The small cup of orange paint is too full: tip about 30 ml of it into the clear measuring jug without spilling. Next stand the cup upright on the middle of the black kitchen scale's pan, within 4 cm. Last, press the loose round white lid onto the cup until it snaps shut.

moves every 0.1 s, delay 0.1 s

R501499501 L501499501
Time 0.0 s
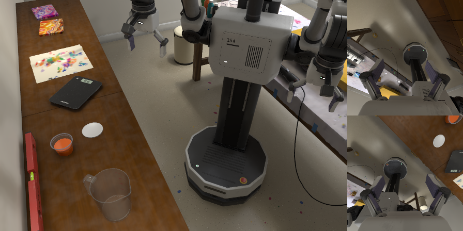C544 R479616442500600500407500536096e507572515 L594631397500600500407500536096e623571471

R496503500
R488510499499501501500
R477519497497501501500
R467526496496502502500
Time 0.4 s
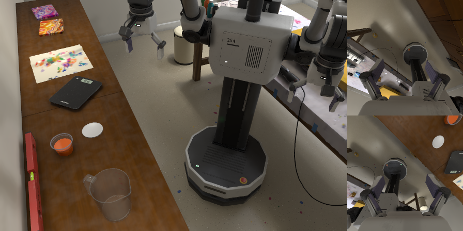C544 R476619441500600499407500537096e506572515 L594631397500600500407500536096e623571471

R460532495496502502500 L499499502
R457534494496503503500
R456535494495503503500
R456536493495502503500
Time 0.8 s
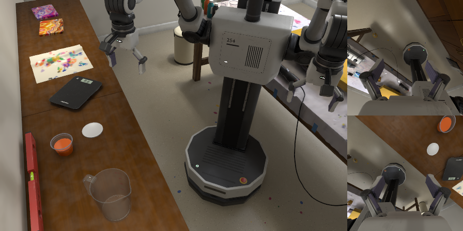C544 R460632438497600494408500540096e496575514 L594630397500600500407500536096e623571471

R456536493495502503500
R456536493495503503500
R455535493495503504500 L501500501
R455536493495502504500
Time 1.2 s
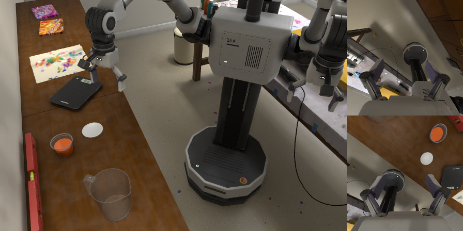C544 R442646435495599488410500543096e483582512 L594630397500600500407500536096e623571471

R456536493495502504500
R457535493494503503500
R457535493495503503500
R456535493495503503500
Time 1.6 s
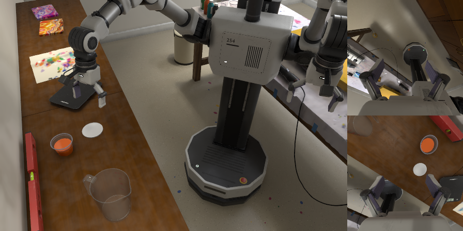C544 R424660432491598482411500546096e472592509 L594631397500600500407500536096e623571471

R455536493495503504500
R456535493495502504500
R456536493495502504500
R456535493494503504500
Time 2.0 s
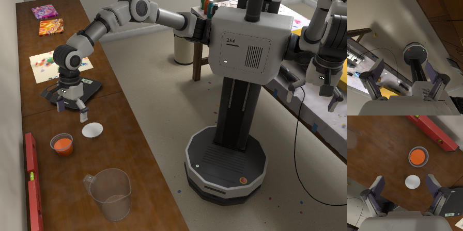C544 R406675429487597477413500549096e463606504 L594631397500600500407500536096e623571471

R462537494495503503500
R470539495496502503500
R481536497497501503500
R491528499497501502500
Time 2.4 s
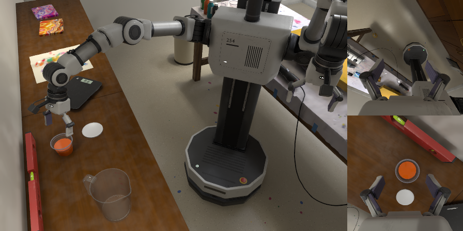C544 R392690426484595473414500551096e456625498 L594631397500600500407500536096e623571471

R499516500
R502506501
hold
hold
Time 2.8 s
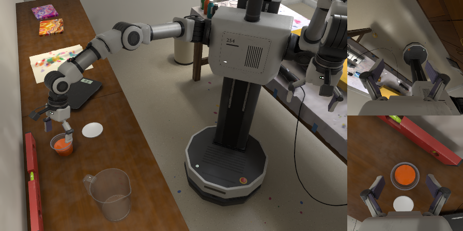C544 R390697426483594471414500552096e454630497 L594630397500600500407500536096e623571471

hold
hold
hold
R503498502
R504497503
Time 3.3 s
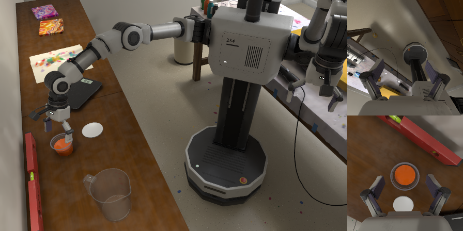C544 R390697425483594471415500552096e454630497 L594631397500600500407500536096e623571471

R504497503
hold
hold
R502500501
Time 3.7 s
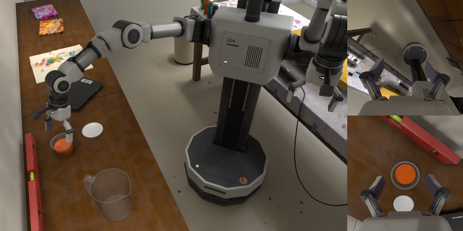C544 R391696426482594471415500552096e455629498 L594631397500600500407500536096e623571471

R502506500
R502513499
R502518499
R502520500
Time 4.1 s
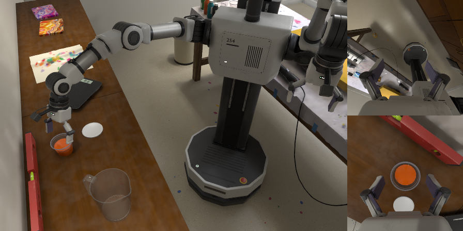C544 R391699425483594471415500552096e454631497 L594631397500600500407500536096e623571471

R502518501
R502515502
R502507502
hold
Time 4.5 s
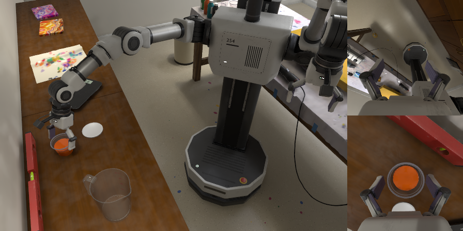C544 R391707425483594471415500552096e454635496 L594631397500600500407500536096e623571471

hold
R502499501500500500475
R502499501
hold
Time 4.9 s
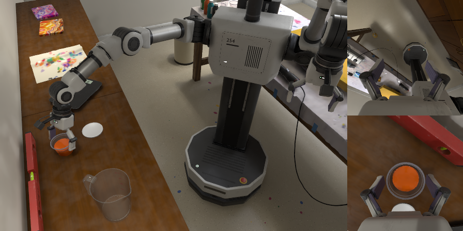C544 R391708425483594471415500552091e454635496 L594630397500600500407500536096e623571471

hold
R502498501
R502490501500500501500
R502479501499499502500
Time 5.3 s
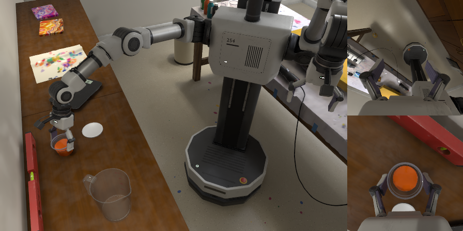C544 R391707425483594471415500552077e454636496 L594631397500600500407500536096e623571471

R502462501497499502500
R503451502496499502500
R505444499496498502500
R508443496496498502500
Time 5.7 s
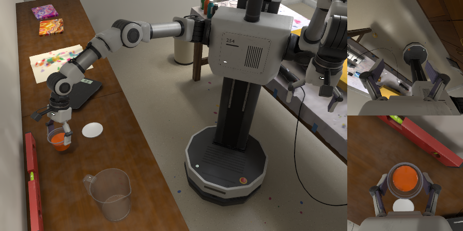C544 R391695425481593467414500551077e455626499 L594631397500600500407500536096e623571471

R513445489495497502500
R519450483494497503500
R527457475494497503500
R533464470494497503500
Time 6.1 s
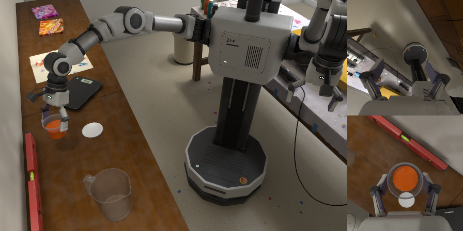C544 R395675421479590461412501548077e458615502 L594631397500600500407500536096e623571471

R538475464494497503500
R539485462494497503500
R540493461494497503500
R541496461494497502500
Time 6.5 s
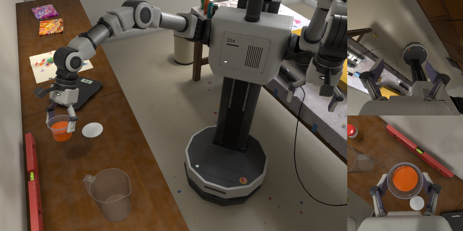C544 R408664407477585453410500544077e467609497 L594631397500600500407500536096e623571471

R542498461494497502500
R542498461494497502500
R541498461494497503500
R541499461495497502500
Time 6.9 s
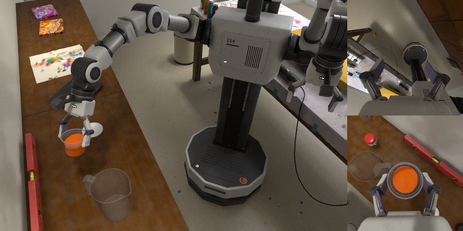C544 R424663391476581446409500541077e477609489 L594631397500600500407500536096e623571471

R542499461495497502500
R541499462494498502500
R538499464494498503500
R534499467495498503500
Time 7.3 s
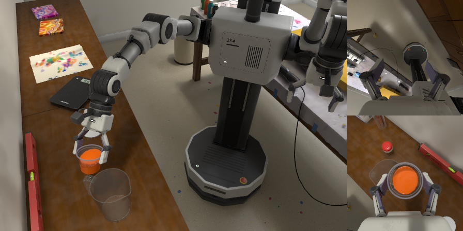C544 R440663375476577440407500538077e486615480 L594631397500600500407500536096e623571471

R526502476496498502500
R517505486497498501500
R508504495
hold
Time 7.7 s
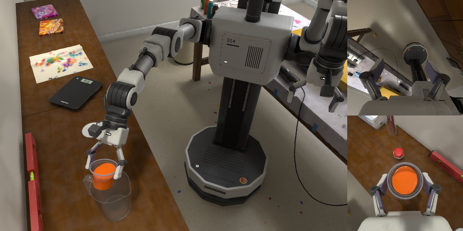C544 R451664364475573436407499536077e492624473 L594631397500600500407500536096e623571471

R501498503499500500500
hold
hold
hold
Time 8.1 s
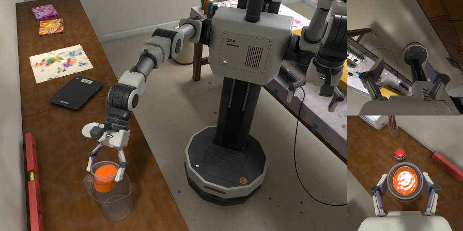C544 R451665363475572435406500535077e492625473 L594631397500600500407500536096e623571471

hold
hold
hold
hold
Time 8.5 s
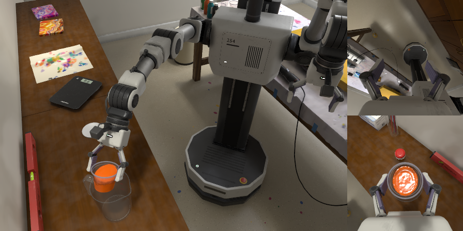C544 R451665363475572435406500535077e492625473 L594631397500600500407500536096e623571471

hold
hold
hold
hold
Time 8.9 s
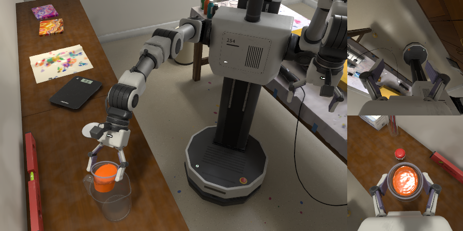C544 R451665363475572435406500535077e492625473 L594631397500600500407500536096e623571471

hold
hold
hold
hold
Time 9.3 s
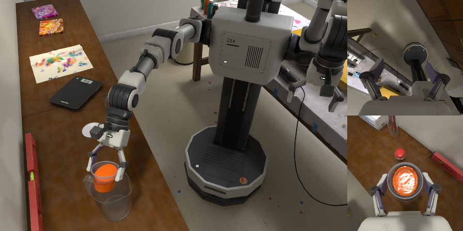C544 R451665363475572435406500535077e492625473 L594631397500600500407500536096e623571471

hold
hold
hold
hold
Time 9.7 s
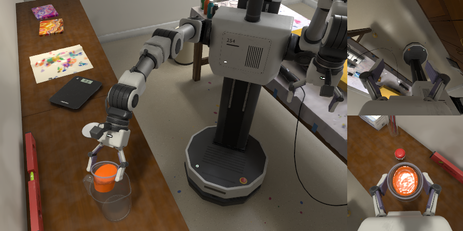C544 R451665363475572435406500535077e492625473 L594631397500600500407500536096e623571471

hold
hold
hold
hold
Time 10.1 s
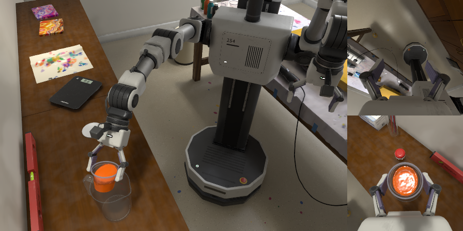C544 R451665363475572435406500535077e492625473 L594631397500600500407500536096e623571471

hold
hold
hold
hold
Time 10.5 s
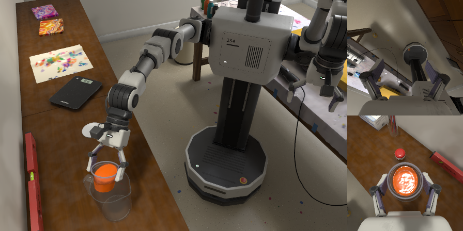C544 R451665363475572435406500535077e492625473 L594631397500600500407500536096e623571471

hold
hold
hold
hold
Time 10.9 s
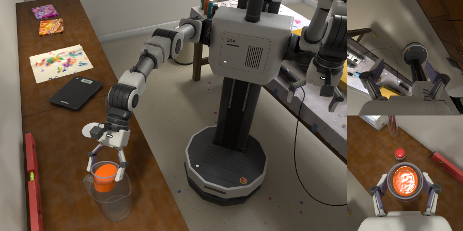C544 R451665363475572435406500535077e492625473 L594631397500600500407500536096e623571471

hold
R500500502496500501500
R498500501493500503500
R498499499490500504500
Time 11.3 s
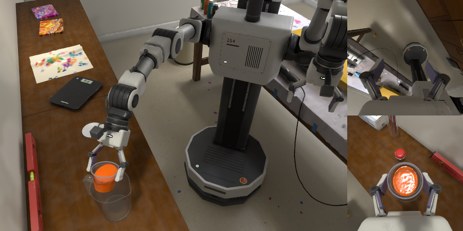C544 R451665363475571434406500535077e492624473 L594631397500600500407500536096e623571471

R498498497488500505500
R498499495486500505500
R498499494486500505500
R498499495488500504500
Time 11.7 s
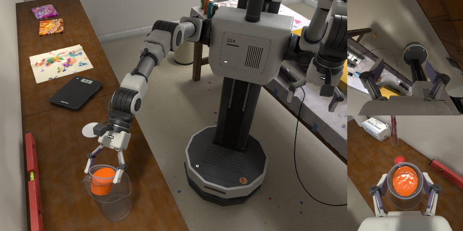C544 R450665361471558424406500535077e493618475 L594631397500600500407500536096e623571471

R499499498490500504500
R500499500492500503500
R501499500494500502500
R501498500497500501500
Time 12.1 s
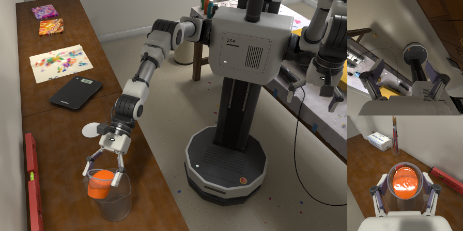C544 R449666359468545417406500535077e493617476 L594631397500600500407500536096e623571471

hold
hold
hold
hold
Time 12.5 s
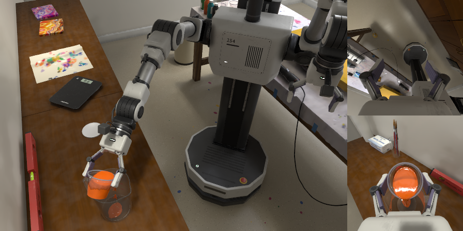C544 R449665358468543415406500535077e493618476 L594631397500600500407500536096e623571471

hold
hold
hold
hold
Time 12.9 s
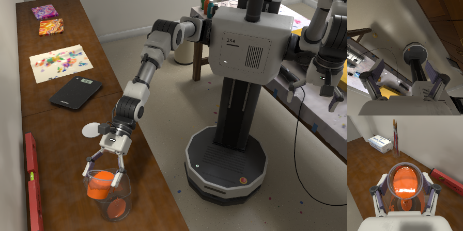C544 R449665358468543415406500535077e493618476 L594631397500600500407500536096e623571471

hold
hold
hold
hold
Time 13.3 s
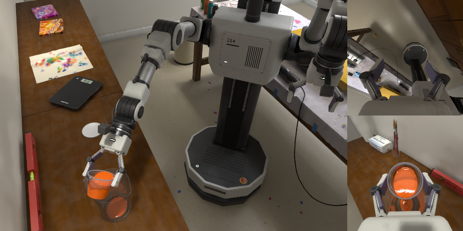C544 R449665358468543415406500535077e493618476 L594631397500600500407500536096e623571471

hold
hold
hold
hold
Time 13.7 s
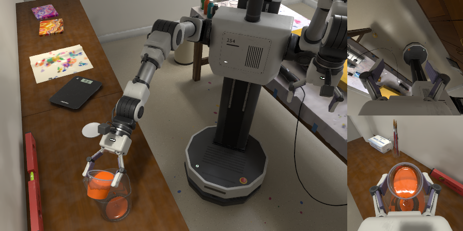C544 R449665358468543415406500535077e493618476 L594631397500600500407500536096e623571471

hold
R501498504504500499500
R502498506509500497500
R503497508513500495500
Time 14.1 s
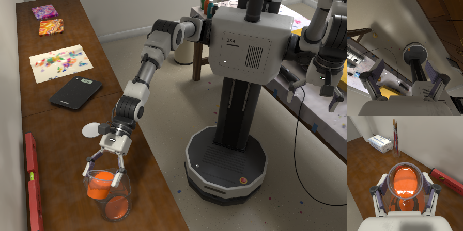C544 R449666359468544416406500535077e493618476 L594631397500600500407500536096e623571471

R504498510515500494500
R504498511516500494500
R504499511515500494500
R503500509511500496500
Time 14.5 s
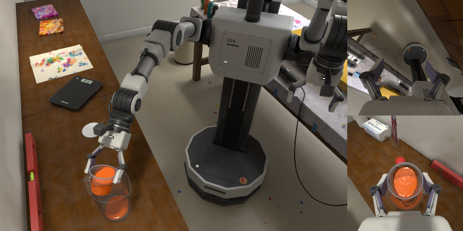C544 R450665362472562427406500535077e493619475 L594631397500600500407500536096e623571471

R502500507508500497500
R502500505
hold
hold
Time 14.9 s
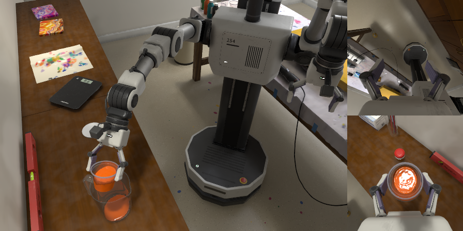C544 R451665364475572435406500535077e492624474 L594631397500600500407500536096e623571471

hold
hold
hold
hold
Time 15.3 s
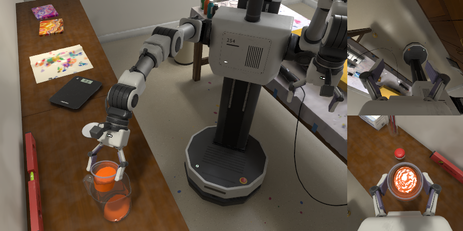C544 R451665364475572435406500535077e492624474 L594631397500600500407500536096e623571471

hold
hold
hold
hold
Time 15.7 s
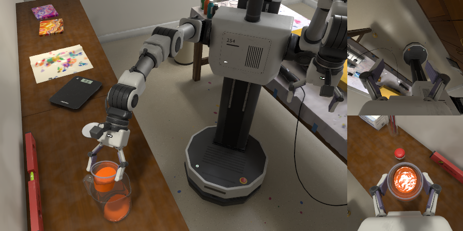C544 R451665364475572435406500535077e492624474 L594631397500600500407500536096e623571471

hold
hold
hold
hold
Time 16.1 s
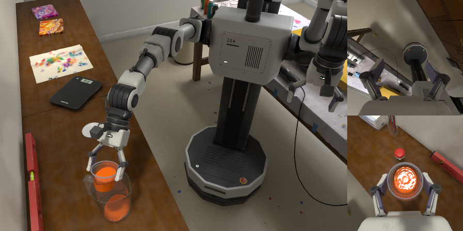C544 R451665364475572435406500535077e492624474 L594631397500600500407500536096e623571471

hold
hold
hold
hold
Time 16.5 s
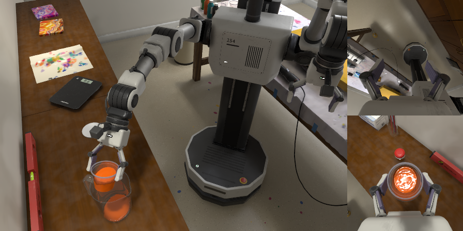C544 R451665364475572435406500535077e492624474 L594631397500600500407500536096e623571471

R500499504
R500499505
hold
hold
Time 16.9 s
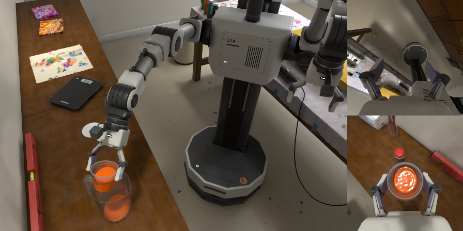C544 R451666364475572435406500535077e492623474 L594631397500600500407500536096e623571471

hold
hold
hold
hold
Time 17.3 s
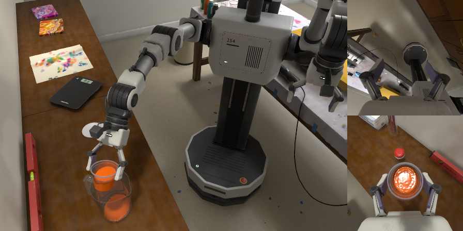C544 R451665364475572435406500535077e492623474 L594631397500600500407500536096e623571471

hold
hold
hold
hold
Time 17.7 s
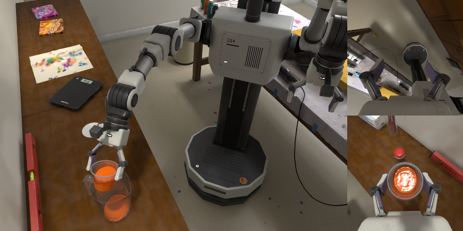C544 R451665364475572435406500535077e492623474 L594631397500600500407500536096e623571471

hold
hold
hold
hold
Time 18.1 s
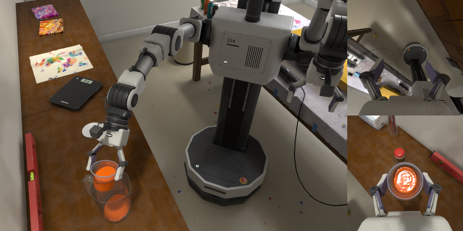C544 R451665364475572435406500535077e492623474 L594631397500600500407500536096e623571471

hold
hold
hold
hold
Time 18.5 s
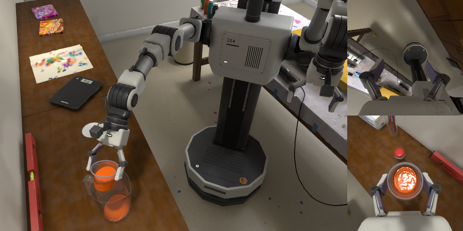C544 R451665364475572435406500535077e492623474 L594631397500600500407500536096e623571471

hold
hold
hold
hold
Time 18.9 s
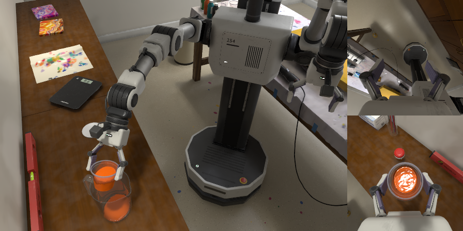C544 R451665364475572435406500535077e492623474 L594631397500600500407500536096e623571471

hold
hold
hold
hold
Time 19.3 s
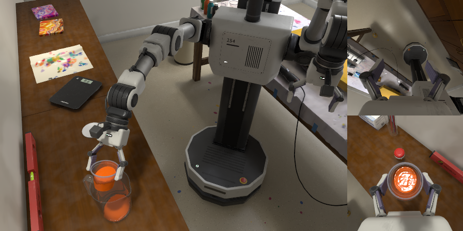C544 R451665364475572435406500535077e492623474 L594631397500600500407500536096e623571471

hold
hold
hold
hold
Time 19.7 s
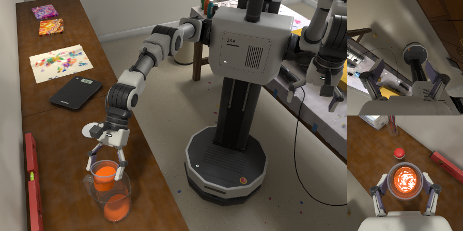C544 R451665364475572435406500535077e492623474 L594631397500600500407500536096e623571471

hold
hold
hold
hold
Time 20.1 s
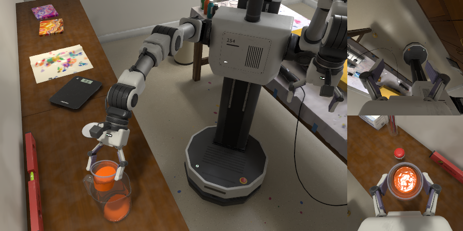C544 R451665364475572435406500535077e492623474 L594631397500600500407500536096e623571471

hold
hold
hold
hold
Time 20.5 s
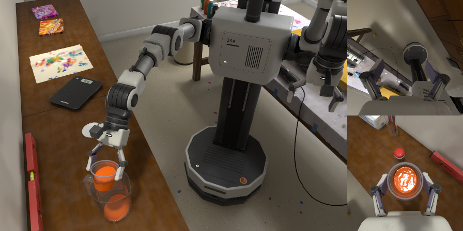C544 R451665364475572435406500535077e492623474 L594631397500600500407500536096e623571471

hold
hold
hold
hold
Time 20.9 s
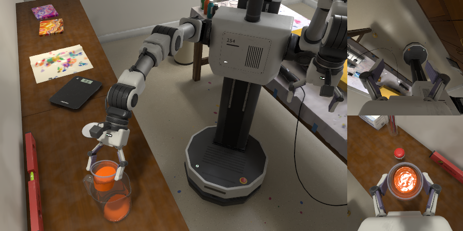C544 R451665364475572435406500535077e492623474 L594631397500600500407500536096e623571471

hold
hold
R494499510501499500500
R486499520503497499500
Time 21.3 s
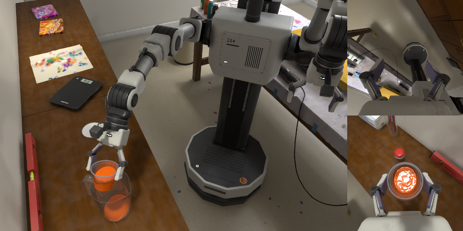C544 R451665364475572435406500535077e492623474 L594631397500600500407500536096e623571471

R476499531505495499500
R469499540507494499500
R465500545508493498500
R463501546509493498500
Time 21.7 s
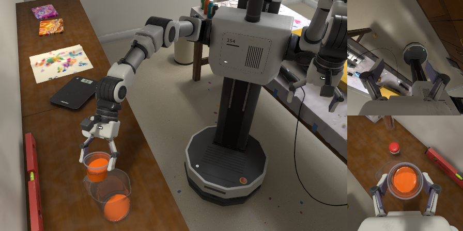C544 R442666374480576438405499530077e486615480 L594631397500600500407500536096e623571471

R462503546509492498500
R462504546509492499500
R462505546508492499500
R462507546508493499500
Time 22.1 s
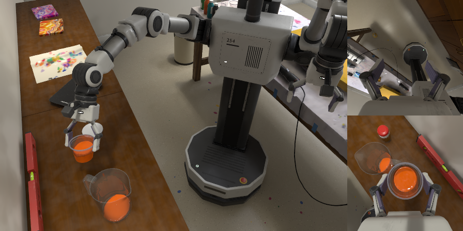C544 R427667391488583445402498519077e474612489 L594631397500600500407500536096e623571471

R463507547508493499500
R464507547509492499500
R466508548508492499500
R467509550507492499500
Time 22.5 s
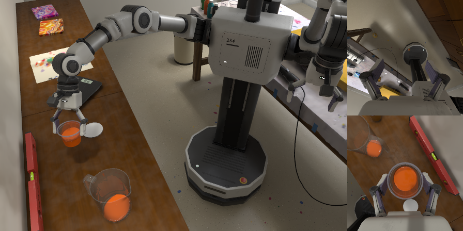C544 R412670409495588453400499508077e463614497 L594631397500600500407500536096e623571471

R471509552506492500500
R474508554505491500500
R478508555504490500500
R480509556504490500500
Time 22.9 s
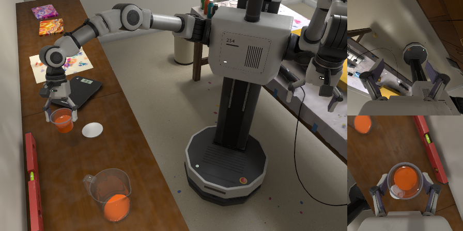C544 R399674429501591460400500496077e454615507 L594631397500600500407500536096e623571471

R484510557503490500500
R486510558502490500500
R488510558501489501500
R488510559501489501500
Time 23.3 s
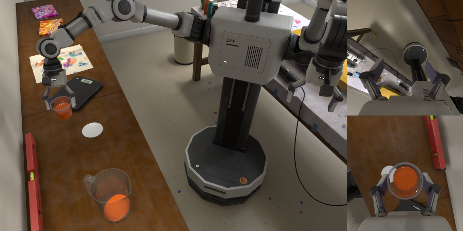C544 R391678450507592463402500482077e446613523 L594631397500600500407500536096e623571471

R488510559501489500500
R488510558501490500500
R488510558501490500500
R489510558502490500500
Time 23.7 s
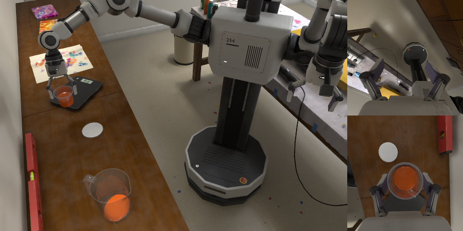C544 R386683473512592464405500468077e439615542 L594630397500600500407500536096e623571471

R489510558502489500500
R488510558502489501500
R489512556501490501500
R490516552501491500500
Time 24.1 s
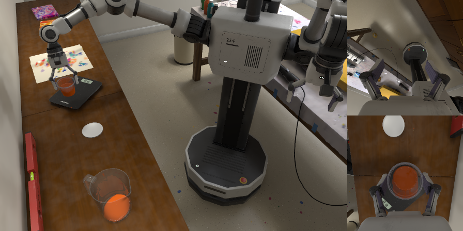C544 R381688495517593466411500454077e435622559 L594631397500600500407500536096e623572471

R493523540501493500500
R495528527502496500500
R499528514502498501500
R501522506
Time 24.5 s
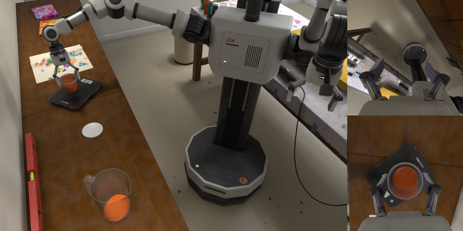C544 R377697511521592468416500445077e433631567 L594630397500600500407500536096e623572470

R502511503
R502503502
R502500502500500500500
hold
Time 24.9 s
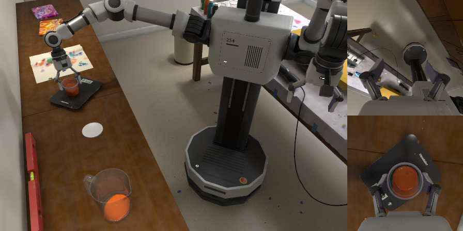C544 R377703512520593469417500445077e432633567 L594631397500600500407500536096e623572470

hold
hold
hold
R502498501
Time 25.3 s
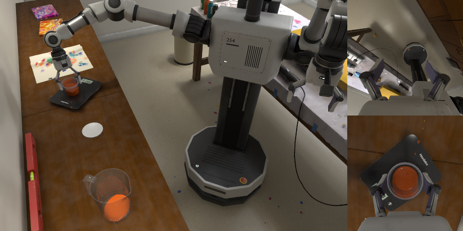C544 R377703512521593469417500445077e432633567 L594631397500600500407500536096e623572470

hold
hold
hold
hold
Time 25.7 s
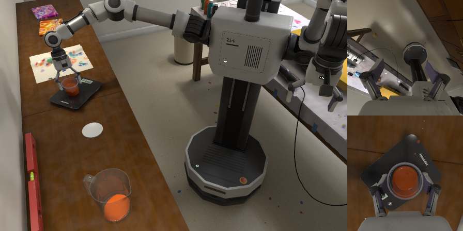C544 R377703512521593469417500445077e432633567 L594631397500600500407500536096e623572470

hold
hold
hold
R503498501500500500519
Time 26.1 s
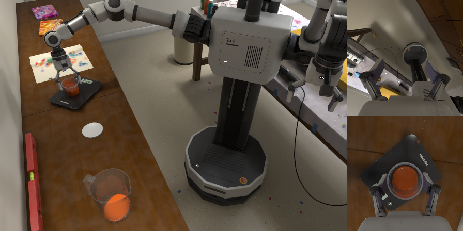C544 R377703512521593469417500445077e432633567 L594631397500600500407500536096e623572470

hold
hold
hold
R502498501
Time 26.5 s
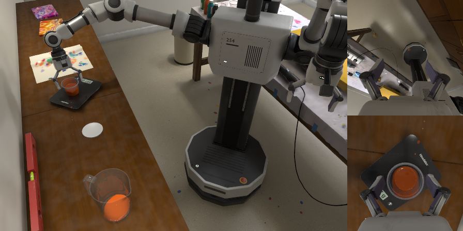C544 R377702512521593469417500445096e432633567 L594631397500600500407500536096e623572470

R501491502
R502482502
R506470496500500501500
R512465488501499501500
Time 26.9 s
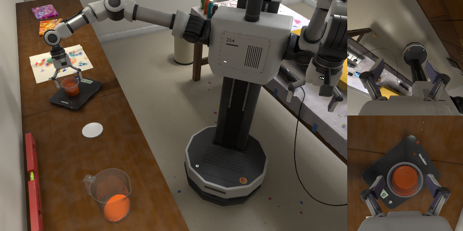C544 R376700512521593469417500445096e432632568 L594631397500600500407500536096e623572470

R520476474503499502500
R527493462504498503500
R530506455504498503500
R530509453504498503500
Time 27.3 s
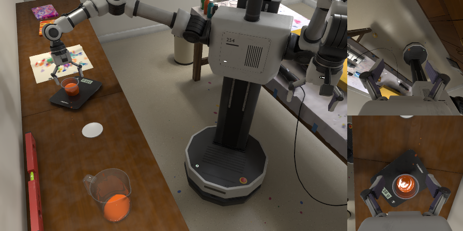C544 R383691503518594473417500444096e434624565 L594630397500600500407500536096e623572470

R531510453504498503500
R531510454503498503500
R531510454503498503500
R531510454503498503500
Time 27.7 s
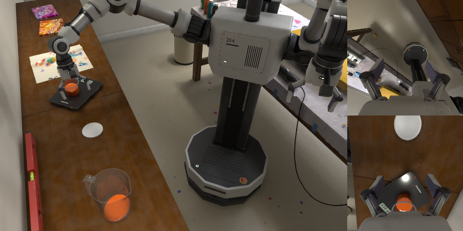C544 R394695484515597480419500441096e438616549 L594631397500600500407500536096e623572471

R530511453503498503500
R529513454503498503500
R527519459503498503500
R522524467503499503500
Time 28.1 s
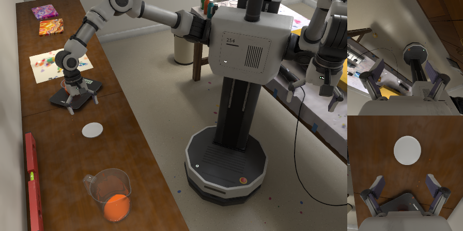C544 R406700465511598486421500439096e445611528 L594631397500600500407500536096e623571471

R515525478
R508521489500500501500
R504513497
hold
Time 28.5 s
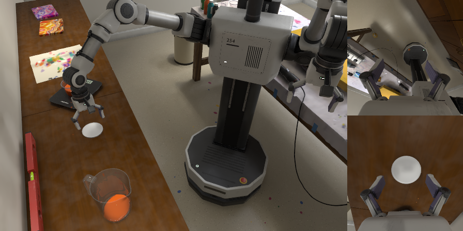C544 R412709455509599490422500438096e449615515 L594631397500600500407500536096e623571471

hold
hold
hold
hold
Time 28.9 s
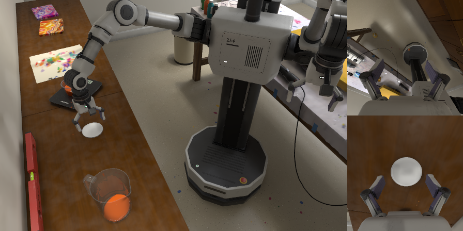C544 R412711455509599489422500438096e449615515 L594630397500600500407500536096e623571471

hold
R501499500
R501498499
hold
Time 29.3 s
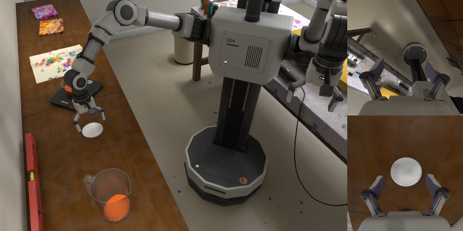C544 R412711455509599489422500438096e449615514 L594631397500600500407500536096e623571471

hold
hold
R501507501
R501514501500499500500
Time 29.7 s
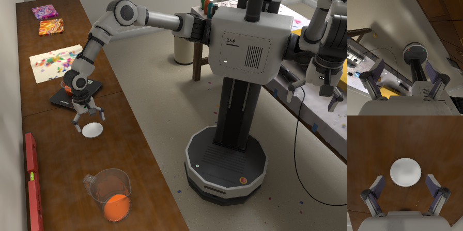C544 R412711455509599489422500438096e449615514 L594631397500600500407500536096e623571471

R501518500
R501515500
R502509501
R502502501
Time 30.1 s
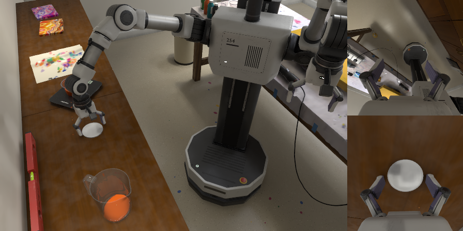C544 R412717454509599489422500437096e449619512 L594631397500600500407500536096e623571471

hold
hold
hold
R501499501500500500480
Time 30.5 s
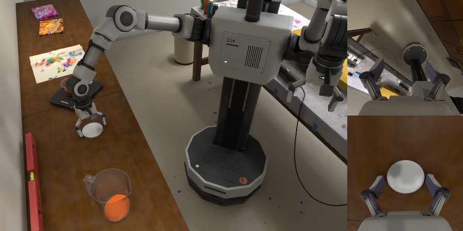C544 R412718454509599489422500437096e448620512 L594630397500600500407500536096e623571471

hold
hold
hold
R501494501
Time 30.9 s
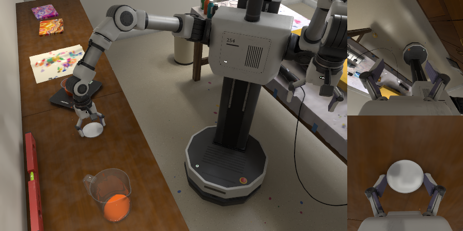C544 R412718455509599489422500437086e448619512 L594630397500600500407500536096e623571471

R501483502
R497471508
R491461519
R483463533
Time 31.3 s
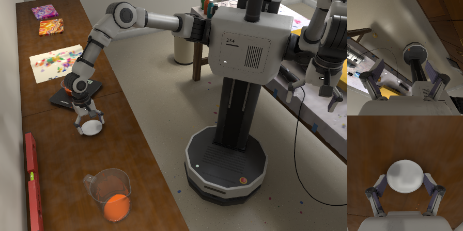C544 R411712455509599489422500437086e448616515 L594631397500600500407500536096e623571471

R476471544
R472481550
R470484551
R470485552
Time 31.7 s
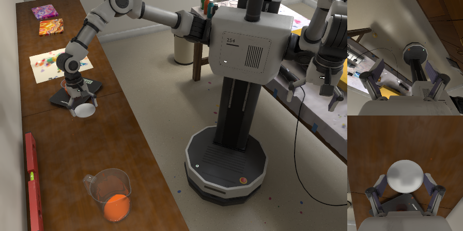C544 R402701470509599488422500437086e443612532 L594630397500600500407500536096e623571471

R471484552
R470484553
R470484554
R471485553
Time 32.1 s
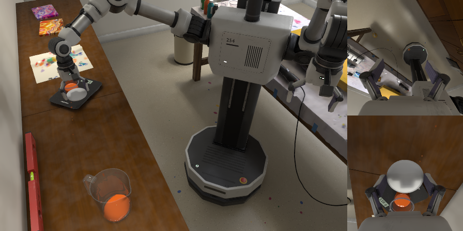C544 R390695490509599488422500437086e438616551 L594631397500600500407500536096e623571471

R472486550
R478492540
R486503526
R494508514
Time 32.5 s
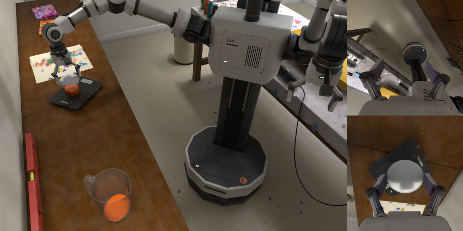C544 R379690509509599488422500437086e435622563 L594630397500600500407500536096e623572470

R499505506
hold
hold
hold
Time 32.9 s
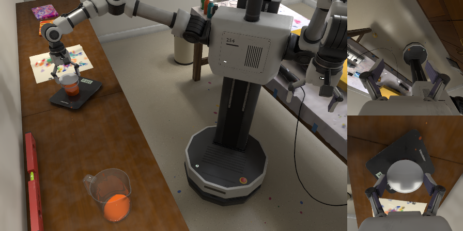C544 R376693512509599489422500437086e434624565 L594631397500600500407500536096e623572470

hold
hold
hold
R503498501
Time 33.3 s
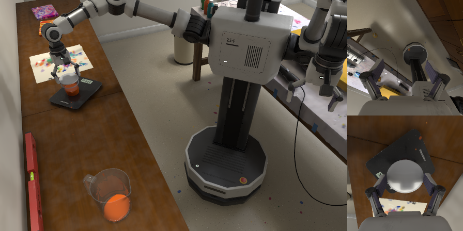C544 R376693512509599489422500437086e434624565 L594631397500600500407500536096e623572470

hold
hold
hold
R501505501
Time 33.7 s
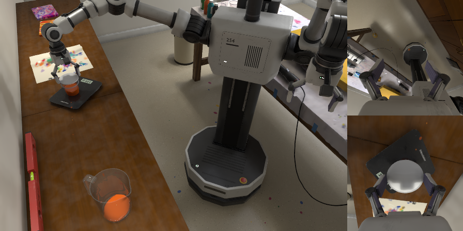C544 R377693512509599489422500437086e434624565 L594631397500600500407500536096e623572471

R501510502
R501512502
R502509501
R502507501500501501500
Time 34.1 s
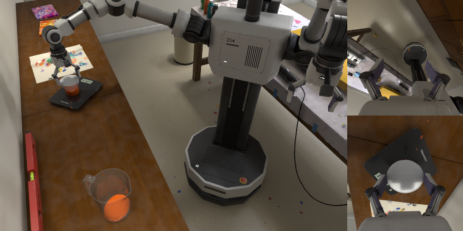C544 R376696513509599489422500437086e434626564 L594631397500600500407500536096e623572470

R502506501
R502506501
R502507501
R502510501
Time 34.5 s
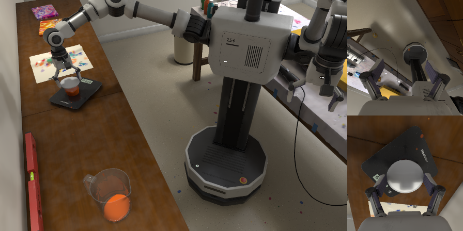C544 R376698512508599489422499438086e434626565 L594630397500600500407500536096e623571470

R502512501
hold
hold
hold
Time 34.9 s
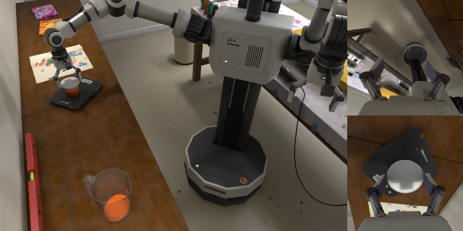C544 R376699512508599489422499438086e434627564 L594631397500600500407500536096e623572470

R502505501500499499510
R502500501
R502495500500500500500
R503491501
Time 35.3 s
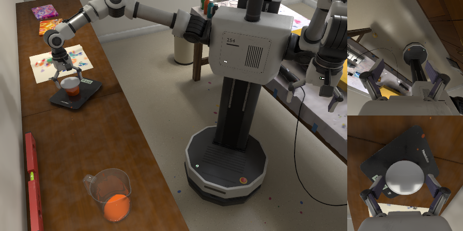C544 R376700512509599489422500437096e434627564 L593631397500600500407500536096e623572470

R504485502
R503476502
R502462501
R502453500
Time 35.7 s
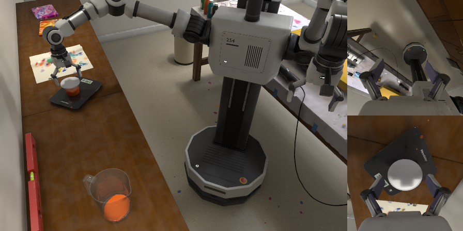C544 R377695513508599489422500438096e434625565 L594630397500600500407500536096e623572471

R502448501
R503450501
R503460501
R502471501
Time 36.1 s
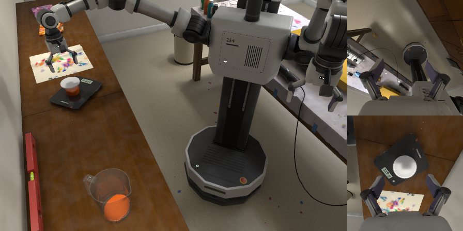C544 R377676512508599489422500438096e437618564 L594631397500600500407500536096e623572470

R502485501
hold
hold
hold
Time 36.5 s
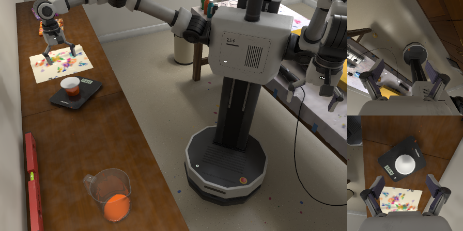C544 R377669512508599489422500438096e438615562 L594631397500600500407500536096e623572470

hold
hold
hold
hold
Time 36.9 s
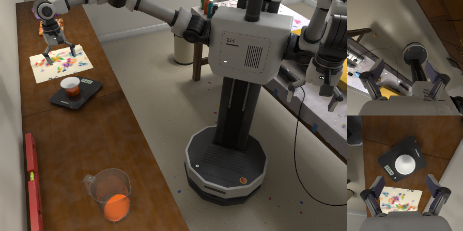C544 R377669512508599489422500438096e438615562 L594631397500600500407500536096e623572470

hold
hold
hold
hold
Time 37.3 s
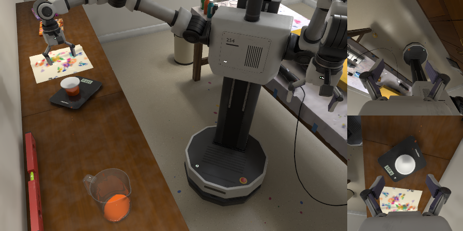C544 R377669512508599489422500438096e438615562 L594631397500600500407500536096e623572470

hold
hold
hold
hold
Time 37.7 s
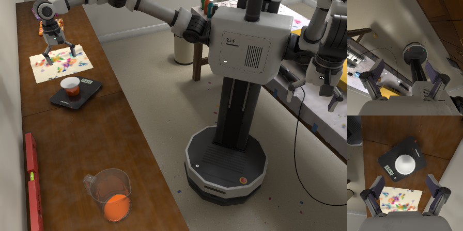C544 R377669512508599489422500438096e438615562 L594631397500600500407500536096e623572470

hold
hold
hold
hold
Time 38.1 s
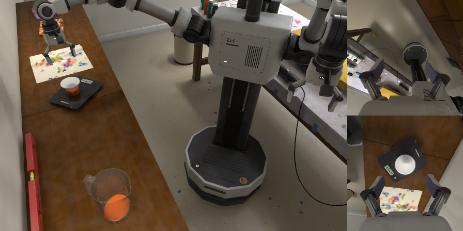C544 R377669512508599489422500438096e438615562 L594631397500600500407500536096e623572470

done
